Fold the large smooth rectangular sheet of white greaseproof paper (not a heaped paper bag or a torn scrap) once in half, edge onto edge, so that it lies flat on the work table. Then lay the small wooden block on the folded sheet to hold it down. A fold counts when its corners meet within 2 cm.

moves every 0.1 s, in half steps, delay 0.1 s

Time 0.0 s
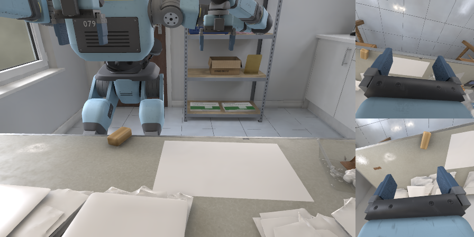C525 R439517400500600500600500496094e343484429 L534529455500600500600500496094e597509529

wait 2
L501500498
L503502495499498502500
L506504492501498503500
L508506488501496503500e500512500
L510508485499496504500e497518498
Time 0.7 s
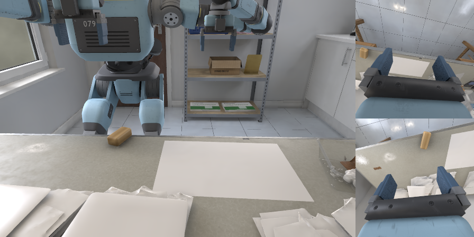C525 R439517400500600500600500496094e343484429 L535529454499600500600501497094e597509529

L511510483499496504500e498520499
L514512483501494506500e499520502
L516514477500494507500e497524501
L515518474498494506500e494524494
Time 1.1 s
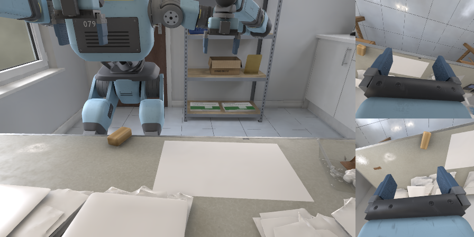C525 R438517400500600500600500496094e343484429 L538531451495600500600505501094e596513529

L515520471500494507500e496526492
L516522470499494509500e492528490
L515524467499494509500e492532490
L515528464501494510500e491534484
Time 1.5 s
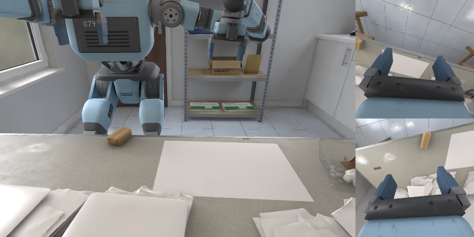C525 R439517400500600500600500496094e343484429 L541536445489599500599511506094e595519527

L511530459501494510500e490534479
L507534457499494509500e490534476
L506534456500496507500e489534471
L502536453500498507500e486534467
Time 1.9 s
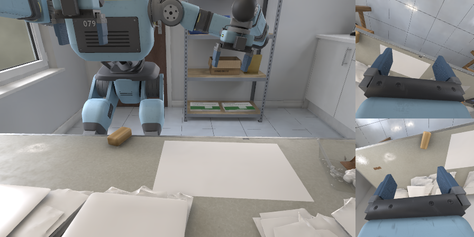C525 R439517400500600500600500496094e343484429 L544543436482598499598518510094e593526523

L499536448500498507500e484534463
L495538446501500506500
L491538446501500506500
L486536445501500506500e482524452
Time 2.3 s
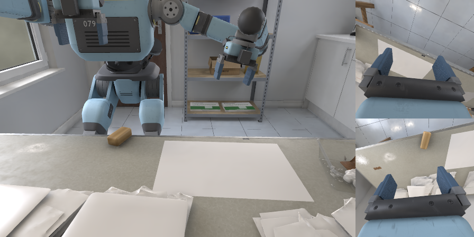C525 R439517400500600500600500496094e343484429 L543551425477597500597523511094e590533514

L483534443501502503500e483516447
L481532442500504500500e483512447
L479530442500506500500e482508444
L477526441498506499500e480504443
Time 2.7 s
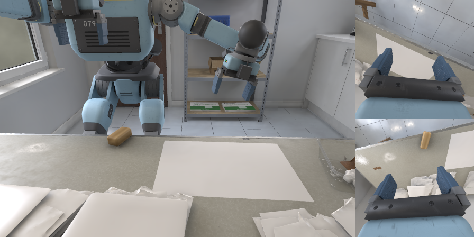C525 R439517400500600500600500496094e343484429 L540559412475597502596525510094e586537502

L477522441498506496500e480500443
L476520443499506494500e480494443
L476516446500506493500e480490443
L480512448500506493500e481486446
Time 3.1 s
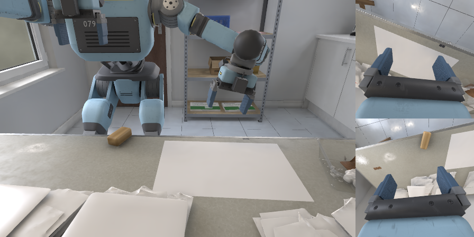C525 R439517400500600500600500496094e343484429 L535564399477597503597523505094e581537489

L481508449498506492500e481482449
L483504450497506491500e482480452
L485500454497504491500e482480454
L489498456498504489500e485476458
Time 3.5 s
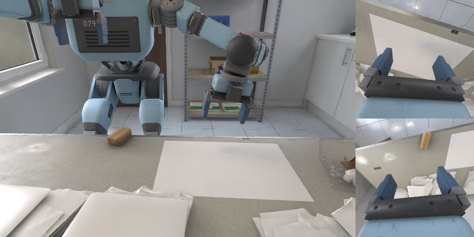C525 R439517400500600500600500496094e343484429 L530566388483599503599517500094e577534477

L491496460498504489500e485474461
L493494464497504491500e486476467
L495494468497504491500e487478469
L497494472497504491500e489478473
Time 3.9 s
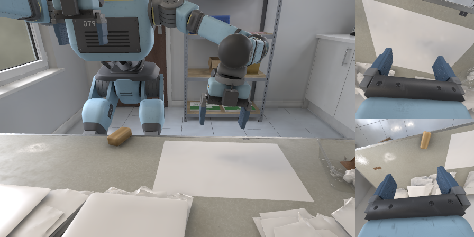C525 R438517400500600500600500496094e343484429 L528565379491600502600509497094e573528468

L500492476498502492500e490482479
L502492479497502493500e492484483
L500494483498502496500e495486487
L499496487499502497500e495488489
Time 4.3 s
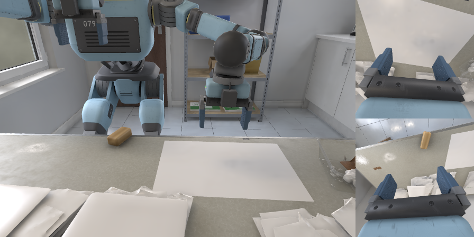C525 R439517400500600500600500496094e343484429 L528564373498600501600502495094e571524463

L500496493499500497500
L499498497499500497500
hold
hold
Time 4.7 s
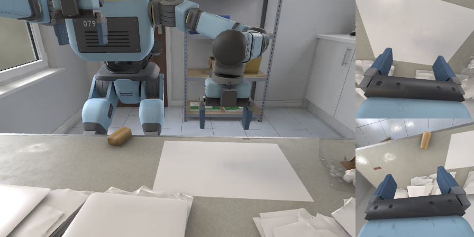C525 R438517400500600500600500496094e343484429 L528563371500600500600500494094e570523462

hold
L501524498
L501552498
L501576498
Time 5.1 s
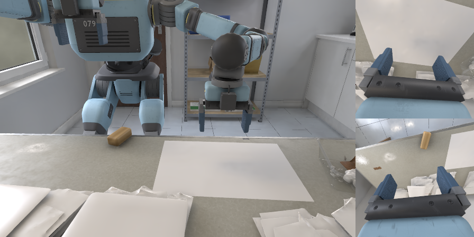C525 R438517401500600500600500496094e343484429 L528567371500600500600500494094e570523462

L503588499
L501578498
L501558498
L500538500
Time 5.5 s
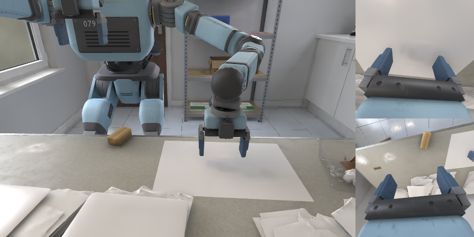C525 R439517400500600500600500496094e343484429 L528582370500600500600500494094e567530462

L500524500
L500512500
hold
hold
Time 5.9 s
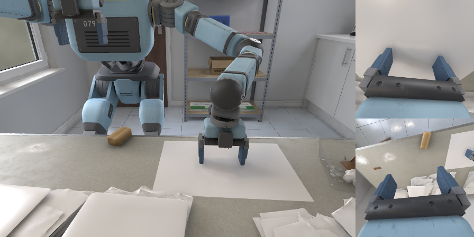C525 R438517400500600500600500496094e343484429 L528589370500600500600500494094e566532462

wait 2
L500502500
L500504500
hold
L500504500
L500504500
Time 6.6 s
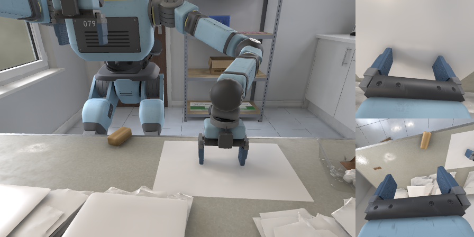C525 R439517400500600500600500496094e343484429 L529589370500600500600500494094e566532462

L500506500
L498504499499500502500
hold
L502500504500508500500
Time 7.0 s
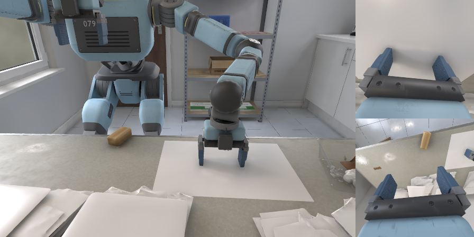C525 R439517400500600500600500496094e343484429 L528590370500600500600500494094e566533462

L508502510500518500500
L509504518500526500500
L511504529500532500500
L513504538500534500500
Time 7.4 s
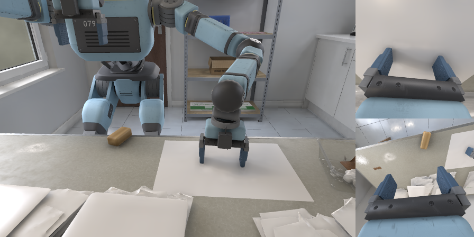C525 R439517400500600500600500496094e343484429 L529590372500600500599500485094e568532464

L512504539500534500500
L511504537500536500500
L512506532500536500500
L511506529500534500500
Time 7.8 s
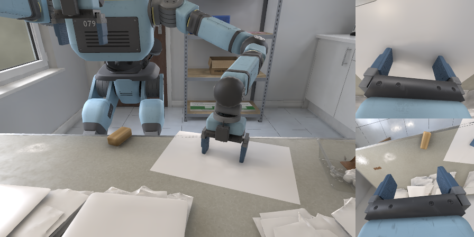C525 R438517400500600500600500496094e343484429 L532590381500600499590500456094e574531471

L514506526501534498500
L514506522501536498500
L512506518500536500500
L512506515500534500500
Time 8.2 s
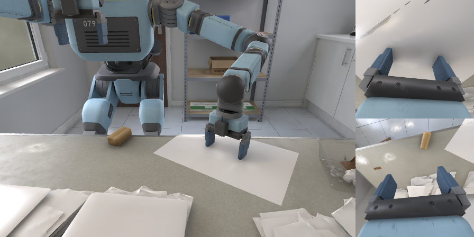C525 R438517401500600500600500496094e343484429 L534590386500600500577500437094e578529475

L513506509498534499500
L512506503498534499500
L510506499500534500500
L511506495500536500500
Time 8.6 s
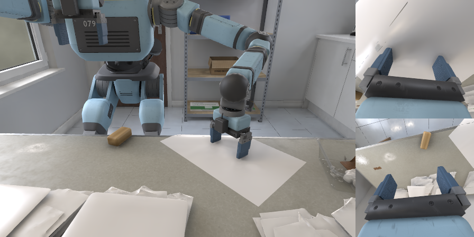C525 R438517401500600500600500496094e343484429 L537590388500600500555500417094e579527478

L511506491498536499500
L512506486498534499500
L511504481498534499500
L510504475498536499500
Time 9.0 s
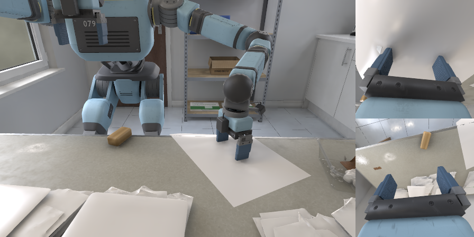C525 R438517401500600500600500496094e343484429 L539590387500600500531500405094e579527477

L509504472498536499500
L509506472498532499500
L509504472497528501500
L505504479497520501500
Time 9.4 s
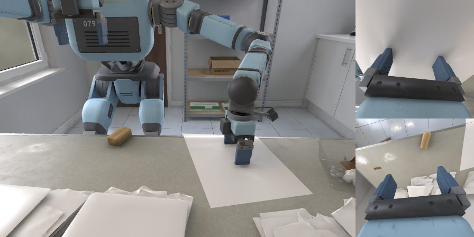C525 R438517401500600500600500496094e343484429 L541590381500600500505500400094e577527473

L502504489
hold
L501506498500500500500
hold
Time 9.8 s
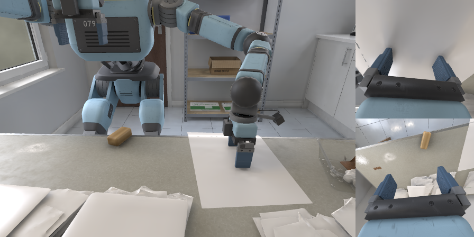C525 R438517400500600500600500496094e343484429 L542590379500600499496499400094e576528472

hold
L500478507490500501500
L498458518483500500490
L495460535474498499492
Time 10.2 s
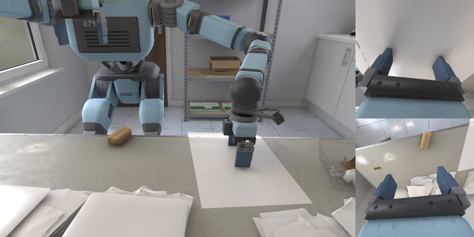C525 R439517400500600500600500496094e343484429 L542589379500600498496498400094e577527473

L489474548466498501484
L486482553464500503500
L484486556464500503482
L483488558463500501500
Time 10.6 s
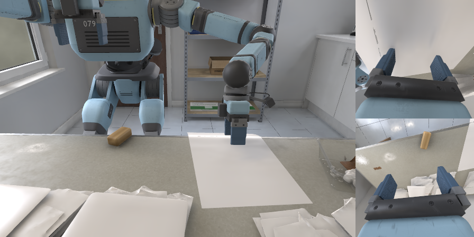C525 R438517400500600500600500496094e343484429 L540582389500597474497474403077e587521488

L485486558463500501491
L486488556464500503500
L488494554464500503497
L493506550464500503500
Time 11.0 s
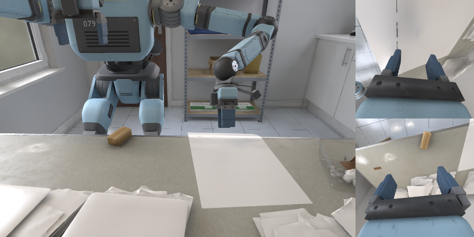C525 R439517400500600500600500496094e343484429 L537579402499585448497448415059e594513504

L498518547466500501497
L501524544464502500500
L503524543463502501497
L501522544463500501500
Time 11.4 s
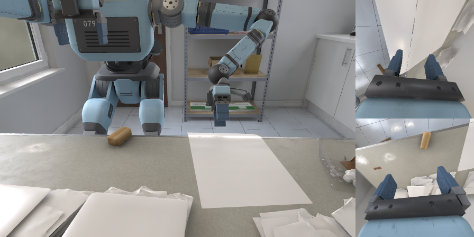C525 R438517400500600500600500496094e343484429 L536581411498571429498429429053e596507514

L500522543463500501500
L503522536463498501500
L502522526463496501497
L501522513464494500500
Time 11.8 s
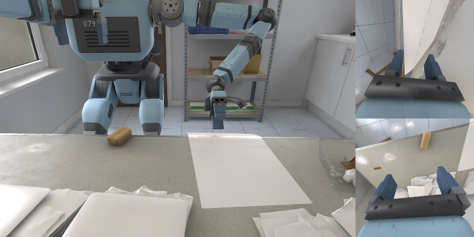C525 R438517400500600500600500496094e343484429 L536586421497548412498412452050e597507517

L499524502464492500500
L498524499464492500500
L499522494467492499496e486558486
L498514477477494499500
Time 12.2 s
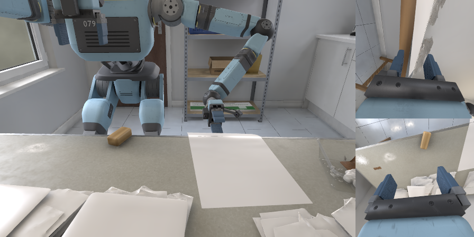C525 R439517400500600500600500496094e343484429 L536592423503519402500402481047e595518516

L497504457486498500500
L499500456
L499500463
L499500480500500500500
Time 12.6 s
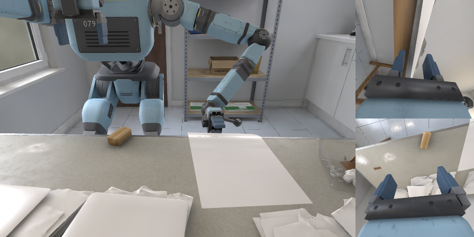C525 R439517400500600500600500496094e343484429 L536594416505507400501400493043e592527512

L500500493
hold
hold
L501494503500498500497
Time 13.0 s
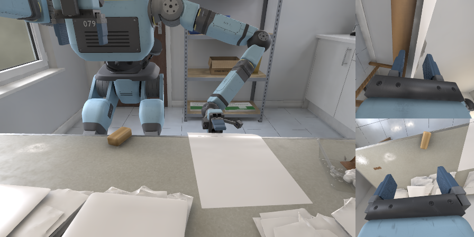C525 R438517400500600500600500496094e343484429 L536594413505506400501400494043e591528511

L501488503501498498500
L500486500
L500488500500500500497
L500490500
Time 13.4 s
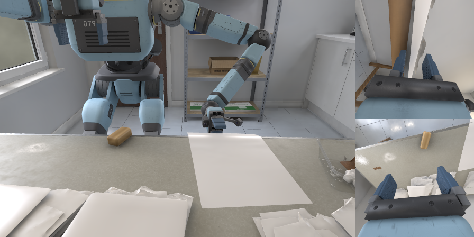C525 R438517400500600500600500496094e343484429 L536592414506507400500400493040e592527512

L500490500500500500497
hold
L500498500500500500497
hold
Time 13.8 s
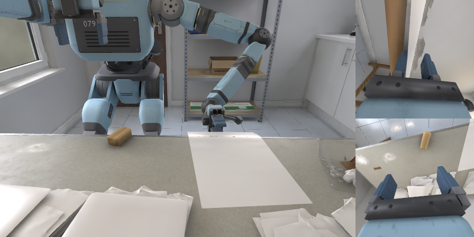C525 R438517400500600500600500496094e343484429 L536590414506507400500400493034e592525512

L500500500500500500497
hold
L500500500500500500497
hold
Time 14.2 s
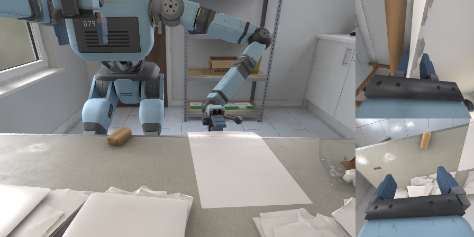C525 R439517400500600500600500496094e343484429 L536590414506507400500400493028e592525512

L500500500500500500497
hold
L500500500500500500497
hold
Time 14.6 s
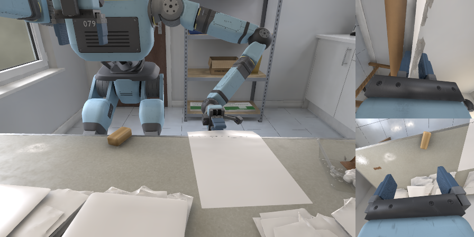C525 R439517400500600500600500496094e343484429 L536590414506507400500400493022e592525512

L500500500500500500497
hold
L500500500500500500497
hold
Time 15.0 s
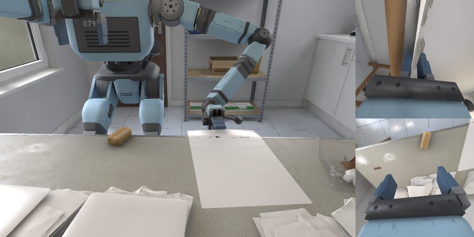C525 R439517400500600500600500496094e343484429 L536590414506507400500400493016e592525512

L500500500500500500497
hold
L500500500500500500497
hold
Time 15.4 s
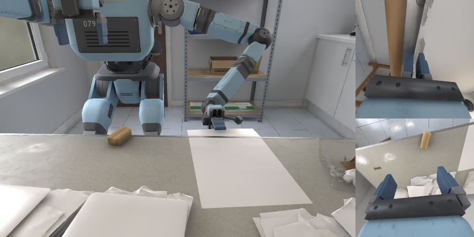C525 R439517400500600500600500496094e343484429 L536590414506507400500400493010e592525512

L500500500500500500497
hold
hold
hold
L500496500507500500500
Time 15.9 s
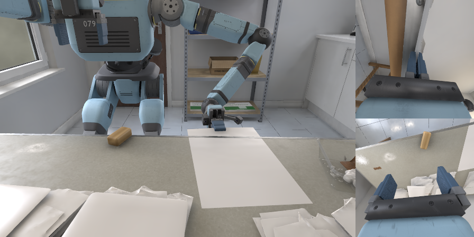C525 R439517400500600500600500496094e343484429 L536590414506507400500400493002e592525512

L500490500516500501507
L499482497525500502500
L499478497532500502500
L501478498535500502500
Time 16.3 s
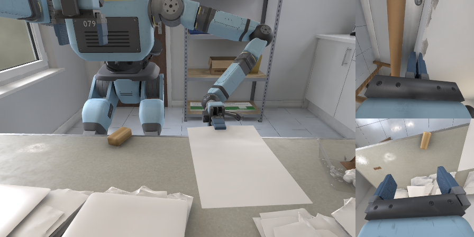C525 R439517400500600500600500496094e343484429 L536588413506518402501402482002e594521512

L500478500535500502500
L500476500535500502500
L500474500537500503500
L502470501538502501500
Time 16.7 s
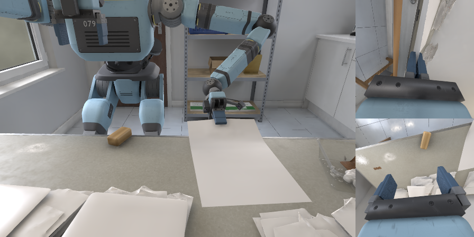C525 R439517400500600500600500496094e343484429 L536583413506543410502410457002e596511514

L503464502536504500500
L503458502535504502500
L503456502535504502500
L502454504536504500500
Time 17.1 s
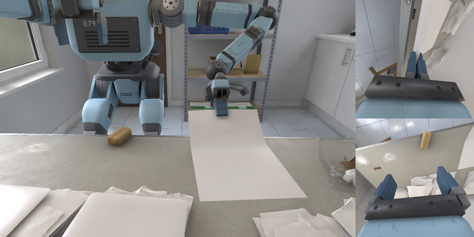C525 R439517400500600500600500496094e343484429 L536575414503566425502425434002e597503515

L502454504536504500500
L504454505536504500500
L504452505536506500500
L503442509535506502500
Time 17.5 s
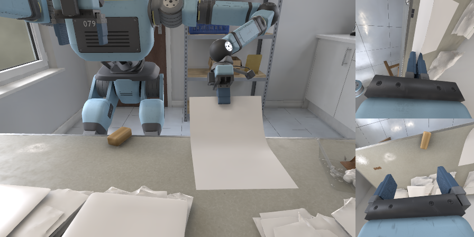C525 R439517400500600500600500496094e343484429 L537564414501584445500445416002e597501515

L505430513533504501500
L507416522527502499500
L508406524522500500500
L511402527520498499500
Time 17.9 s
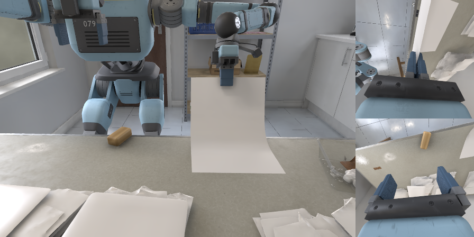C525 R439517400500600500600500496094e343484429 L538548418500594467497467406002e597499514

L511402527520498499500
L509406526520500499500
L509412523519500501500
L507430519514498500500
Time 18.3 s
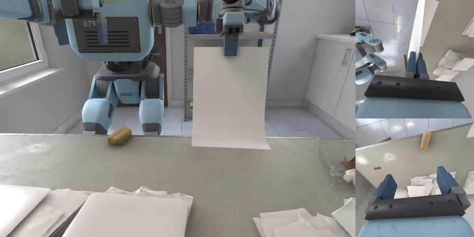C525 R438517400500600500600500496094e343484429 L540527424500598482497482402002e597498513

L505450513510498499500
L504476508506500499500
L502494501
hold
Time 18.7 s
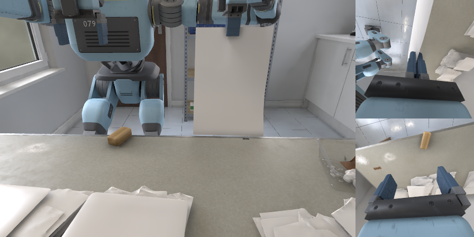C525 R439517400500600500600500496094e343484429 L541515427500599489497489401002e596498510

hold
hold
hold
L501500474e497508476
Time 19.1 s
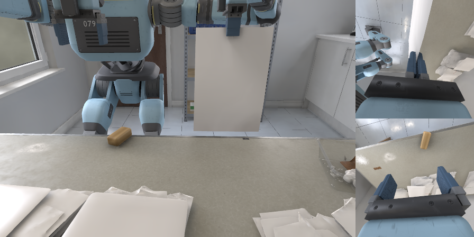C525 R439517400500600500600500496094e343484429 L541515427500599490497490401002e596499510

L500500447e488520446
L499500427503500499500
L497502418
L498500414503500499500
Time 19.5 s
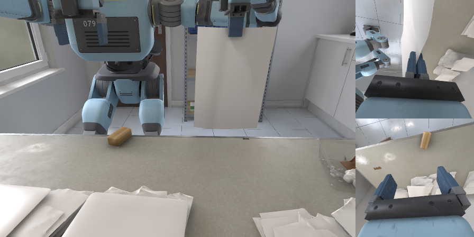C525 R439517400500600500600500496094e343484429 L541515417500600491497491400002e594503499

L498500414
L496500413503500499500e467508427
L498500414503500499500e468490433
L498502414503500499500e467476434
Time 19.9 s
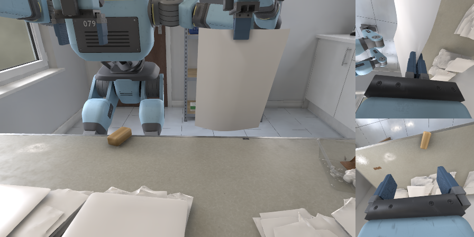C525 R439517400500600500600500496094e343484429 L541515398500600494497494400002e586508481

L498506414503500499500e463482434
L497518418e463494441
L498536424e465510452
L500554432493500500500e474518468
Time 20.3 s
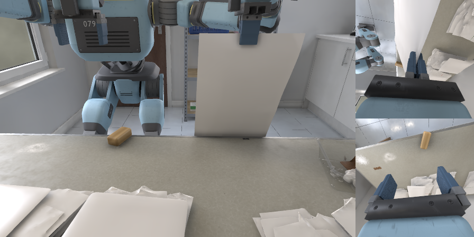C525 R438517400500600500600500496094e343484429 L540517379500600496496496400002e578505467

L500566440486500500500
L499570444478500500500
L499570444473500501500
L500568447467500502500
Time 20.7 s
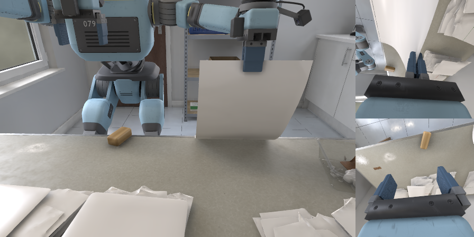C525 R439517400500600500600500496094e343484429 L540528367500599490496490401002e574510462

L499564451463500501500
L500558457461500500500
L501554462460500502500
L501550467462500503500
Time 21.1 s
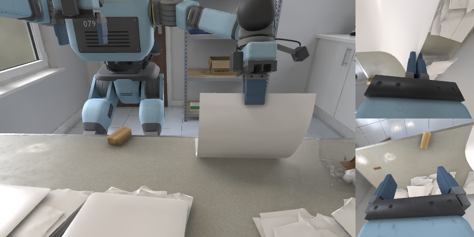C525 R439517400500600500600500496094e343484429 L539545354499593463496463407002e574517464

L501548469462500503500
L499544473461500500500
L500542476461500500500
L500540478462500503500
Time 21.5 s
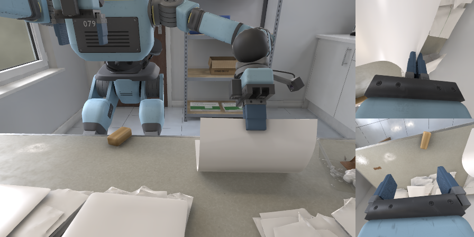C525 R439517400500600500600500496094e343484429 L539554348498581441497441419002e575524469

L499538480462500503500
L501536481461500500500
L500534483463500501500
L498536484463500501500
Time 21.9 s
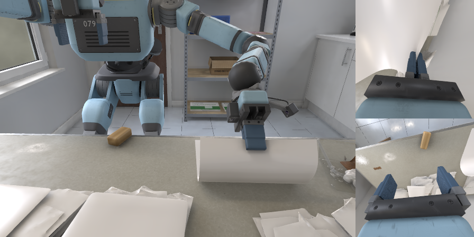C525 R439517400500600500600500496094e343484429 L539564342497557418498418443002e575532474

L499538487463500501500
L499544497466500501500
L501548513471498500500
L503540546488498499500
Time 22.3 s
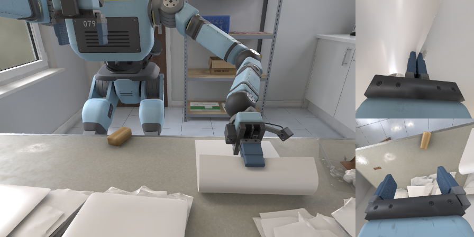C525 R439517400500600500600500496094e343484429 L539572340496533406499406467002e570547478

L506524574503498499500
L505510585510500500500
L503508584510500499500
L501506570508500498500
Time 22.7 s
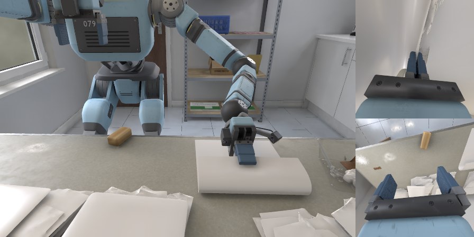C525 R438517400500600500600500496094e343484429 L539578354497531405499405469002e573553492

L501504552507500500500
L501502527
L502502508
hold
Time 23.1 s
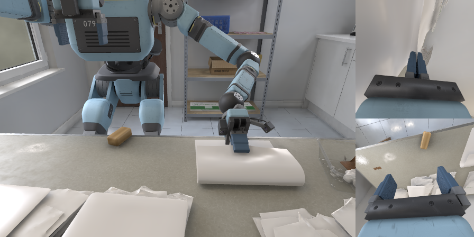C525 R438517401500600500600500496094e343484429 L540579365497535407499407465002e579549500

L500500500
hold
hold
hold
L501500503
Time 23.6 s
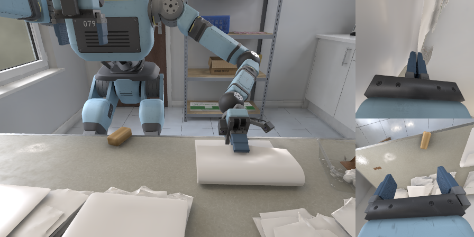C525 R439517400500600500600500496094e343484429 L540580366497536407499407464002e579549500

L501502520506500499500
L503506543513500499500
L503508560517500500500
L503508567517500500500
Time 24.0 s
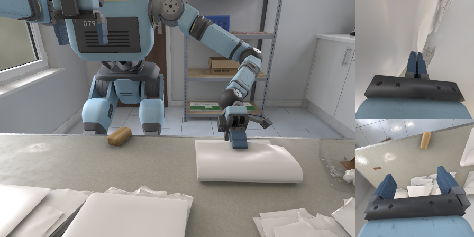C525 R439517400500600500600500496094e343484429 L540580372498541409499409459002e582546503

L505508568520500499500
L504510565523500498500
L502510547527500499500
L502512530532500500500
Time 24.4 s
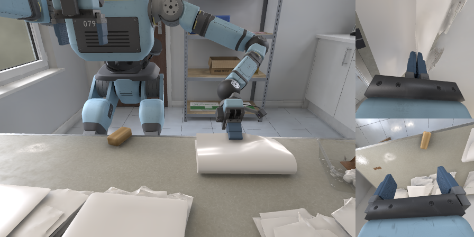C525 R438517400500600500600500496094e343484429 L541582387498555417498417445002e589533509

L503510521534500499500
L501510520534500499500
L499510519534500499500
L500512517534500499500
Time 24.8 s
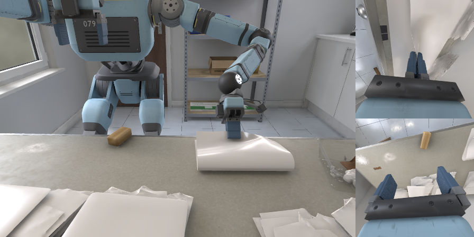C525 R439517400500600500600500496094e343484429 L541585392499575433498433425002e591526507

L500510514532500500500
L501510513532500500500
L502512511534500499500
L501512510534500499500
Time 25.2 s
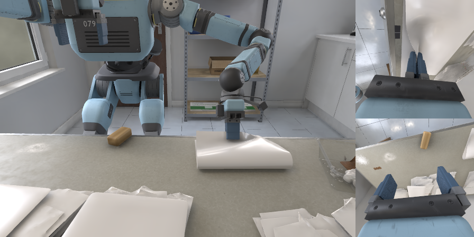C525 R439517400500600500600500496094e343484429 L541586395499587451498451413002e590526502

L499510509527500499500
L499508504520500499500
L499504502512500501500
hold
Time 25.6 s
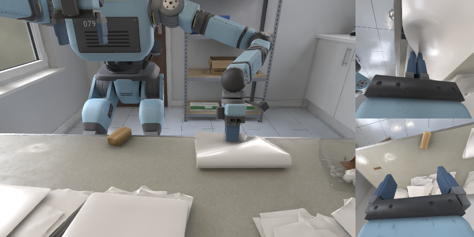C525 R439517400500600500600500496094e343484429 L541589396499596472497472404002e588529497

hold
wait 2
L502502501516498498511
L502502504528498497525
L500502507533500498500
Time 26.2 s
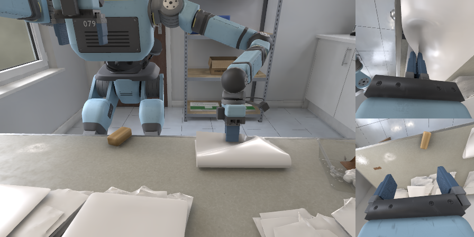C525 R438517401500600500600500496094e343484429 L541589397500597477498477403007e587530495

L499502512532502500513
L499502516522500500500
L502502516510500499500
L501500513
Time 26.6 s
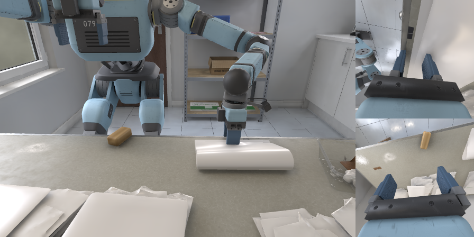C525 R439517400500600500600500496094e343484429 L541589399500600498498498400040e584532490

L501500510
L499496504
L499492502
L500488500
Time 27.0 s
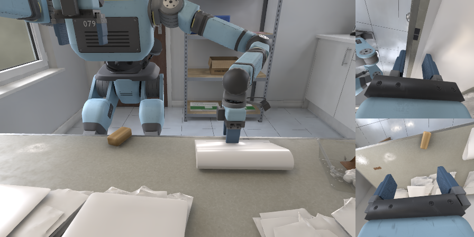C525 R438517400500600500600500496094e343484429 L541589401500600499497499400040e584532491

L500482500502500501504
L500464500
L501450498500498500510
L499454490500488500500
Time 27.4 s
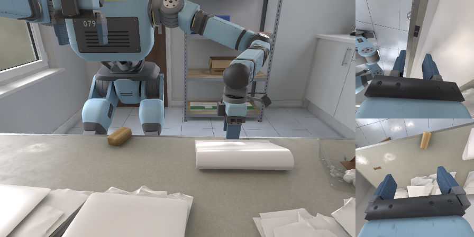C525 R439517400500600500600500496094e343484429 L541584401500600500497500400044e585530491

L498466482501476498504
L500482476500468500500
L499494473500464500504
L499500473500464500500
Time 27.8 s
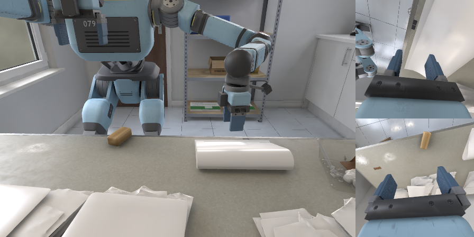C525 R439517400500600500600500496094e343484429 L541577398500600500510500400054e584529488

L499500473500464500504
L500500471500464500500
L500500471498464499505
L499500473498464499500
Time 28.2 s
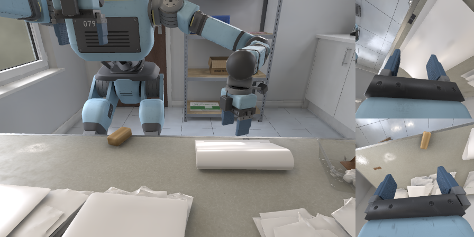C525 R439517400500600500600500496094e343484429 L541576391500600500540500408062e580533483

L499498473500464500504
L500498471500464500500
L499500473500464500504
L499500473500464500500
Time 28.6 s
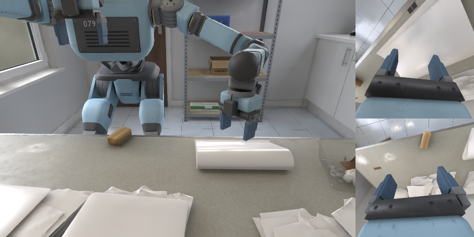C525 R439517400500600500600500496094e343484429 L541576386500600500562500421071e577535478

L499500473500464500505
L499500473498464499500
L499500473498464499504
L500498471500464500500
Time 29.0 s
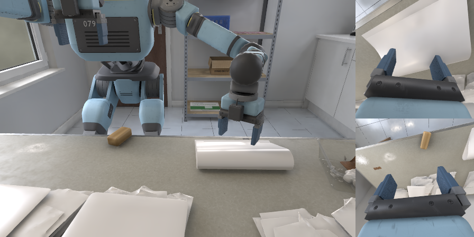C525 R439517400500600500600500496094e343484429 L541576379501600500583500444080e572537474

L499500473500464500504
L499500473500464500500
L499498473500466500504
L501498474498466499500
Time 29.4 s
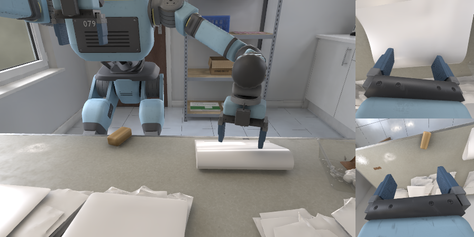C525 R439517400500600500600500496094e343484429 L541576374501600500594500466088e568539469

L498500474497466501500
L499500480499474502500
L500500486500482500500
L500500493
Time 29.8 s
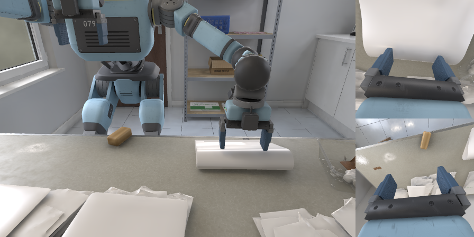C525 R439517400500600500600500496094e343484429 L541576368500600500600500493092e564540464

L499500497500498500500
L500500500
hold
L500502500
L501504488
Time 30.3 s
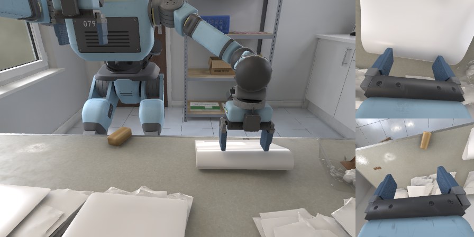C525 R439517400500600500600500496094e343484429 L541576367500600500600500497092e563540464

L500508478500502500500
L501514477500504500500
L502518482
L500522493
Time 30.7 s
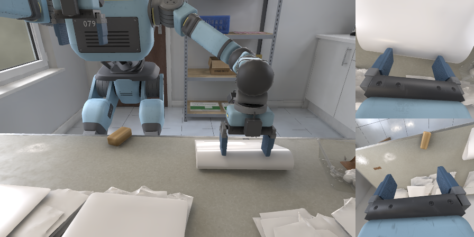C525 R438517400500600500600500496094e343484429 L541578363500600500600500496092e560540461

L499526502
L499524509500498500500
L501520513500496500500
L501512510500496500500
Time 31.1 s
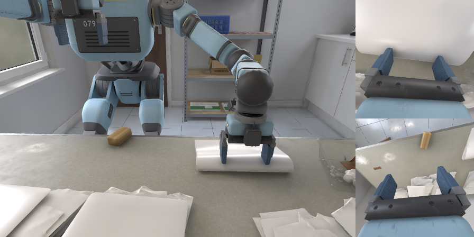C525 R439517400500600500600500496094e343484429 L541583363500600500600500496092e559542461

hold
hold
L501512498
L499524497
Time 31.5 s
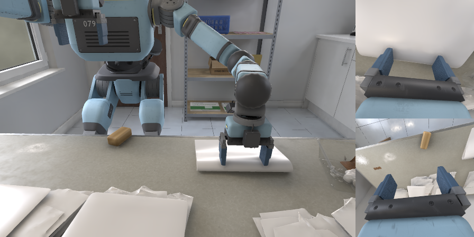C525 R438517400500600500600500496094e343484429 L541585364500600500600500498092e560543462

L499528497
L499524497
L500514500
hold
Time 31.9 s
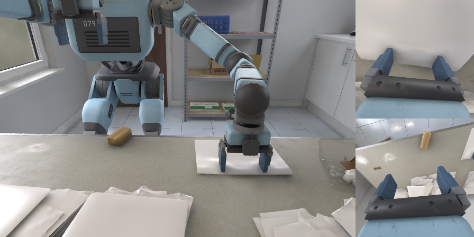C525 R439517400500600500600500496094e343484429 L541590363500600500600500498092e558545462

hold
hold
hold
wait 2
L500476500
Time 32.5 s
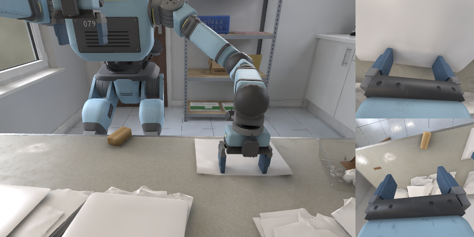C525 R438517400500600500600500496094e343484429 L541590364500600500600500498092e558545462

L496450502500502500497e513480499
L473440511500504500500e515480503
L444448522500508500495
L422470534500512500500
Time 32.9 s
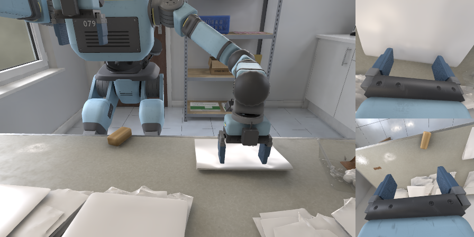C525 R439517400500600500600500496094e343484429 L538582365500600500600500497089e560542462

L407488541500514500497
L402494542500516500500
L399496543500516500497
L399498543502516501500
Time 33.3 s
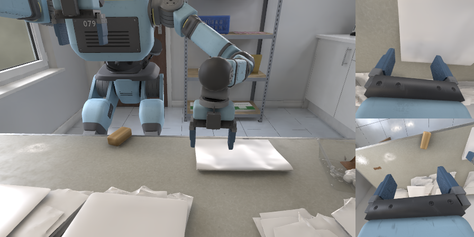C525 R439517400500600500600500496094e343484429 L519577373501600499599499486084e560545463

L400496541502516501497
L402496542500516500500
L400496544500516500496
L402496542502514501500e466514482
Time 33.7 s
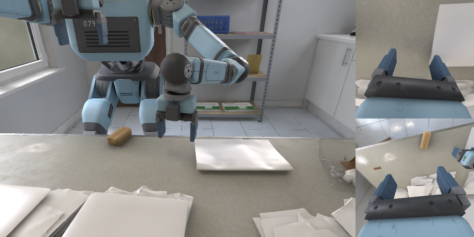C525 R439517400500600500600500496094e343484429 L497576382501600499597499474078e555549462

L400496541502514501500e470504477
L402500542500514500500e467500473
L402506542500512500500e470492470
L405516540e463500473
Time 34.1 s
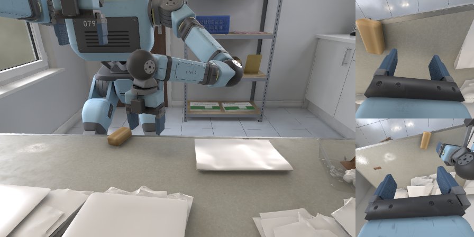C525 R439517400500600500600500496094e343484429 L475576392501600499593499464074e547551457

L412526537502502501497e456518483
L432524529502500501497
L452516521
L476508510
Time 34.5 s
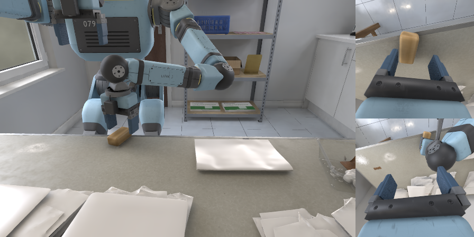C525 R438517400500600500600500496094e343484429 L457580399501600500592499461071e539553453

L493504503
hold
L500500500
hold
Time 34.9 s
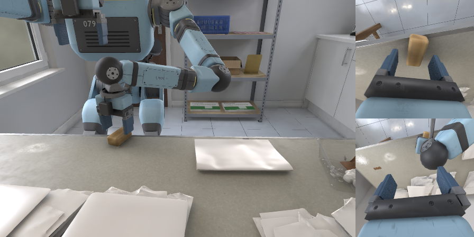C525 R438517400500600500600500496094e343484429 L453581401500600500592500461071e537554452

hold
L500516500499504502500
L501530498499506502497
L501534498500504500500
L500528500500504500500
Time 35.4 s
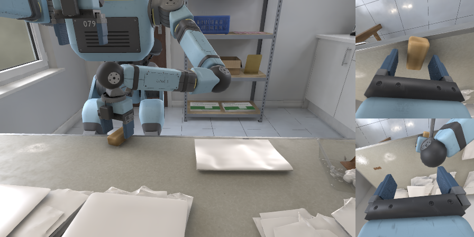C525 R439517400500600500600500496094e343484429 L453585401500600500591500459071e537555453

L500516500
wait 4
L500500500500500500460
hold
hold
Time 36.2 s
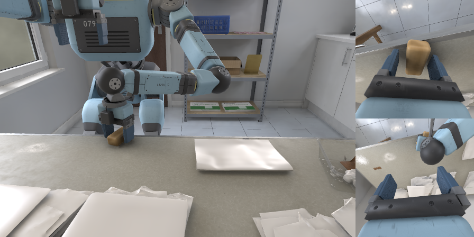C525 R439517400500600500600500496094e343484429 L453588401500600500590500457068e537556454

hold
hold
hold
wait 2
L503476499
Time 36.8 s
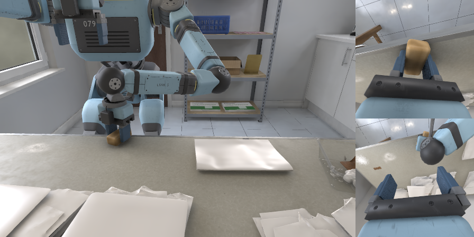C525 R439517400500600500600500496094e343484429 L453588401500600500590500457039e537556454

L511454495500504500500
L540450484500516500500
L572460472500526500500
L590468464500532500500
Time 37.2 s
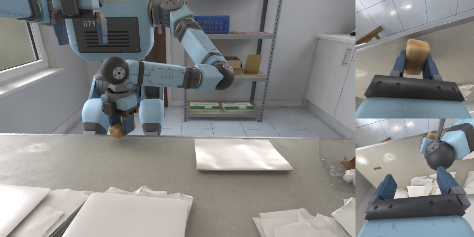C525 R438517400500600500600500496094e343484429 L459580399500600499587500450039e540553453

L593474462501534498500
L593482462501536498500
L595490463500536500500
L595498463500536500500
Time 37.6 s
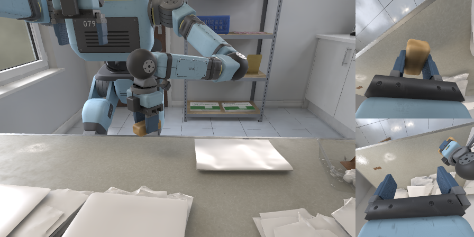C525 R438517400500600500600500496094e343484429 L477575391500600500573500431039e552544456

L596500461500536500500
L596500461498536499500
L596498461498536499500
L596500461500536500500e530468513
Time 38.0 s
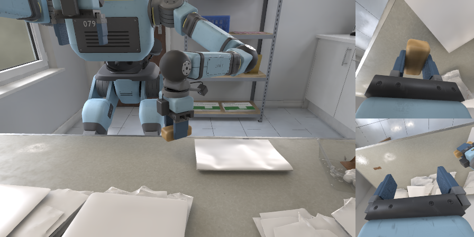C525 R439517400500600500600500496094e343484429 L501575382500600500548500412039e561538460

L595500463500536500500
L595498463499536497500
L595500463498536499500
L595500460500536500500
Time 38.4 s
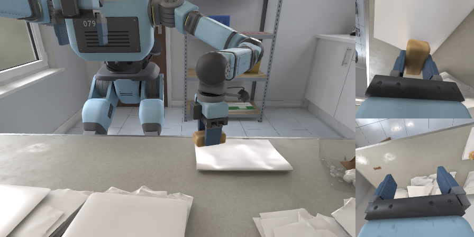C525 R439517400500600500600500496094e343484429 L520575374500600500525500403039e567532463

L592504463500534500500
L567526473498526499500
L539548485498516499500
L516550494
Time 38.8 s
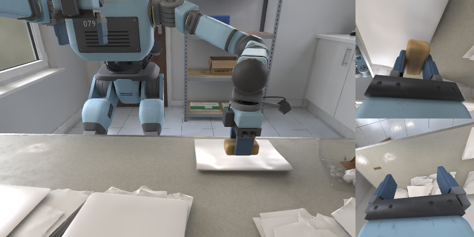C525 R439517400500600500600500496094e343484429 L540579366499600500500500400039e568529462

L504538498
L498530499
L499526502
L499516502
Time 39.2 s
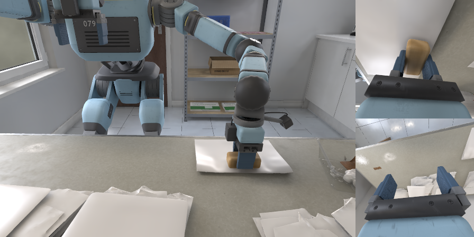C525 R439517400500600500600500496094e343484429 L541587366500600500498500400039e566533462

hold
hold
hold
L498502499501502498517
L498496499501502498518
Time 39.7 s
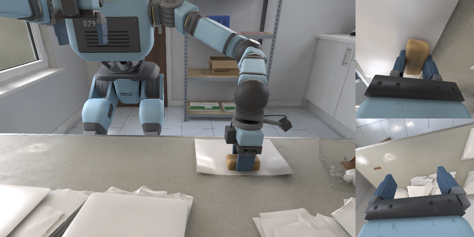C525 R438517400500600500600500496094e343484429 L541588366500600500498500400039e566533463

L498478499
L502452501500500500504
L502428508e520468506
L499412519500500500506
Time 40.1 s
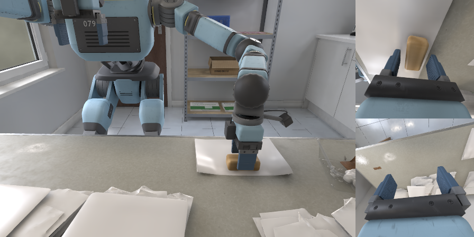C525 R439517400500600500600500496094e343484429 L541583366500600501497501400061e567532462

L501412537
L503422550500500500503
L502438547
L500454536
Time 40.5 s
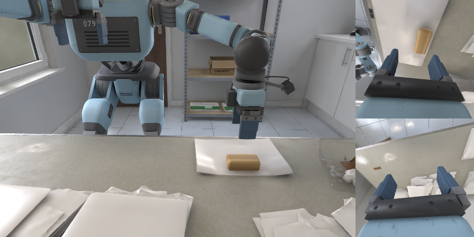C525 R438517400500600500600500496094e343484429 L541567372501600500497500400070e574524468

L501476520
hold
hold
hold
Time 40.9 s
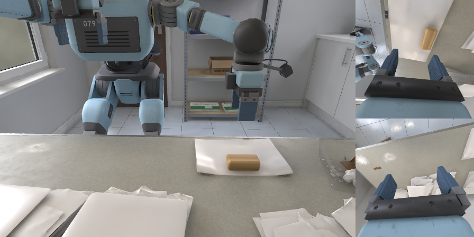C525 R438517400500600500600500496094e343484429 L541558378501600500497500400070e577522471

hold
hold
hold
hold
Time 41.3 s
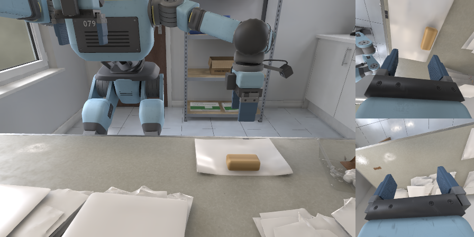C525 R439517400500600500600500496094e343484429 L541558378500600500497500400070e577522471

hold
hold
hold
hold
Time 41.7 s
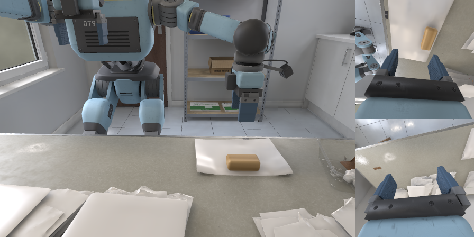C525 R439517400500600500600500496094e343484429 L541558378500600500497500400070e577522471

done
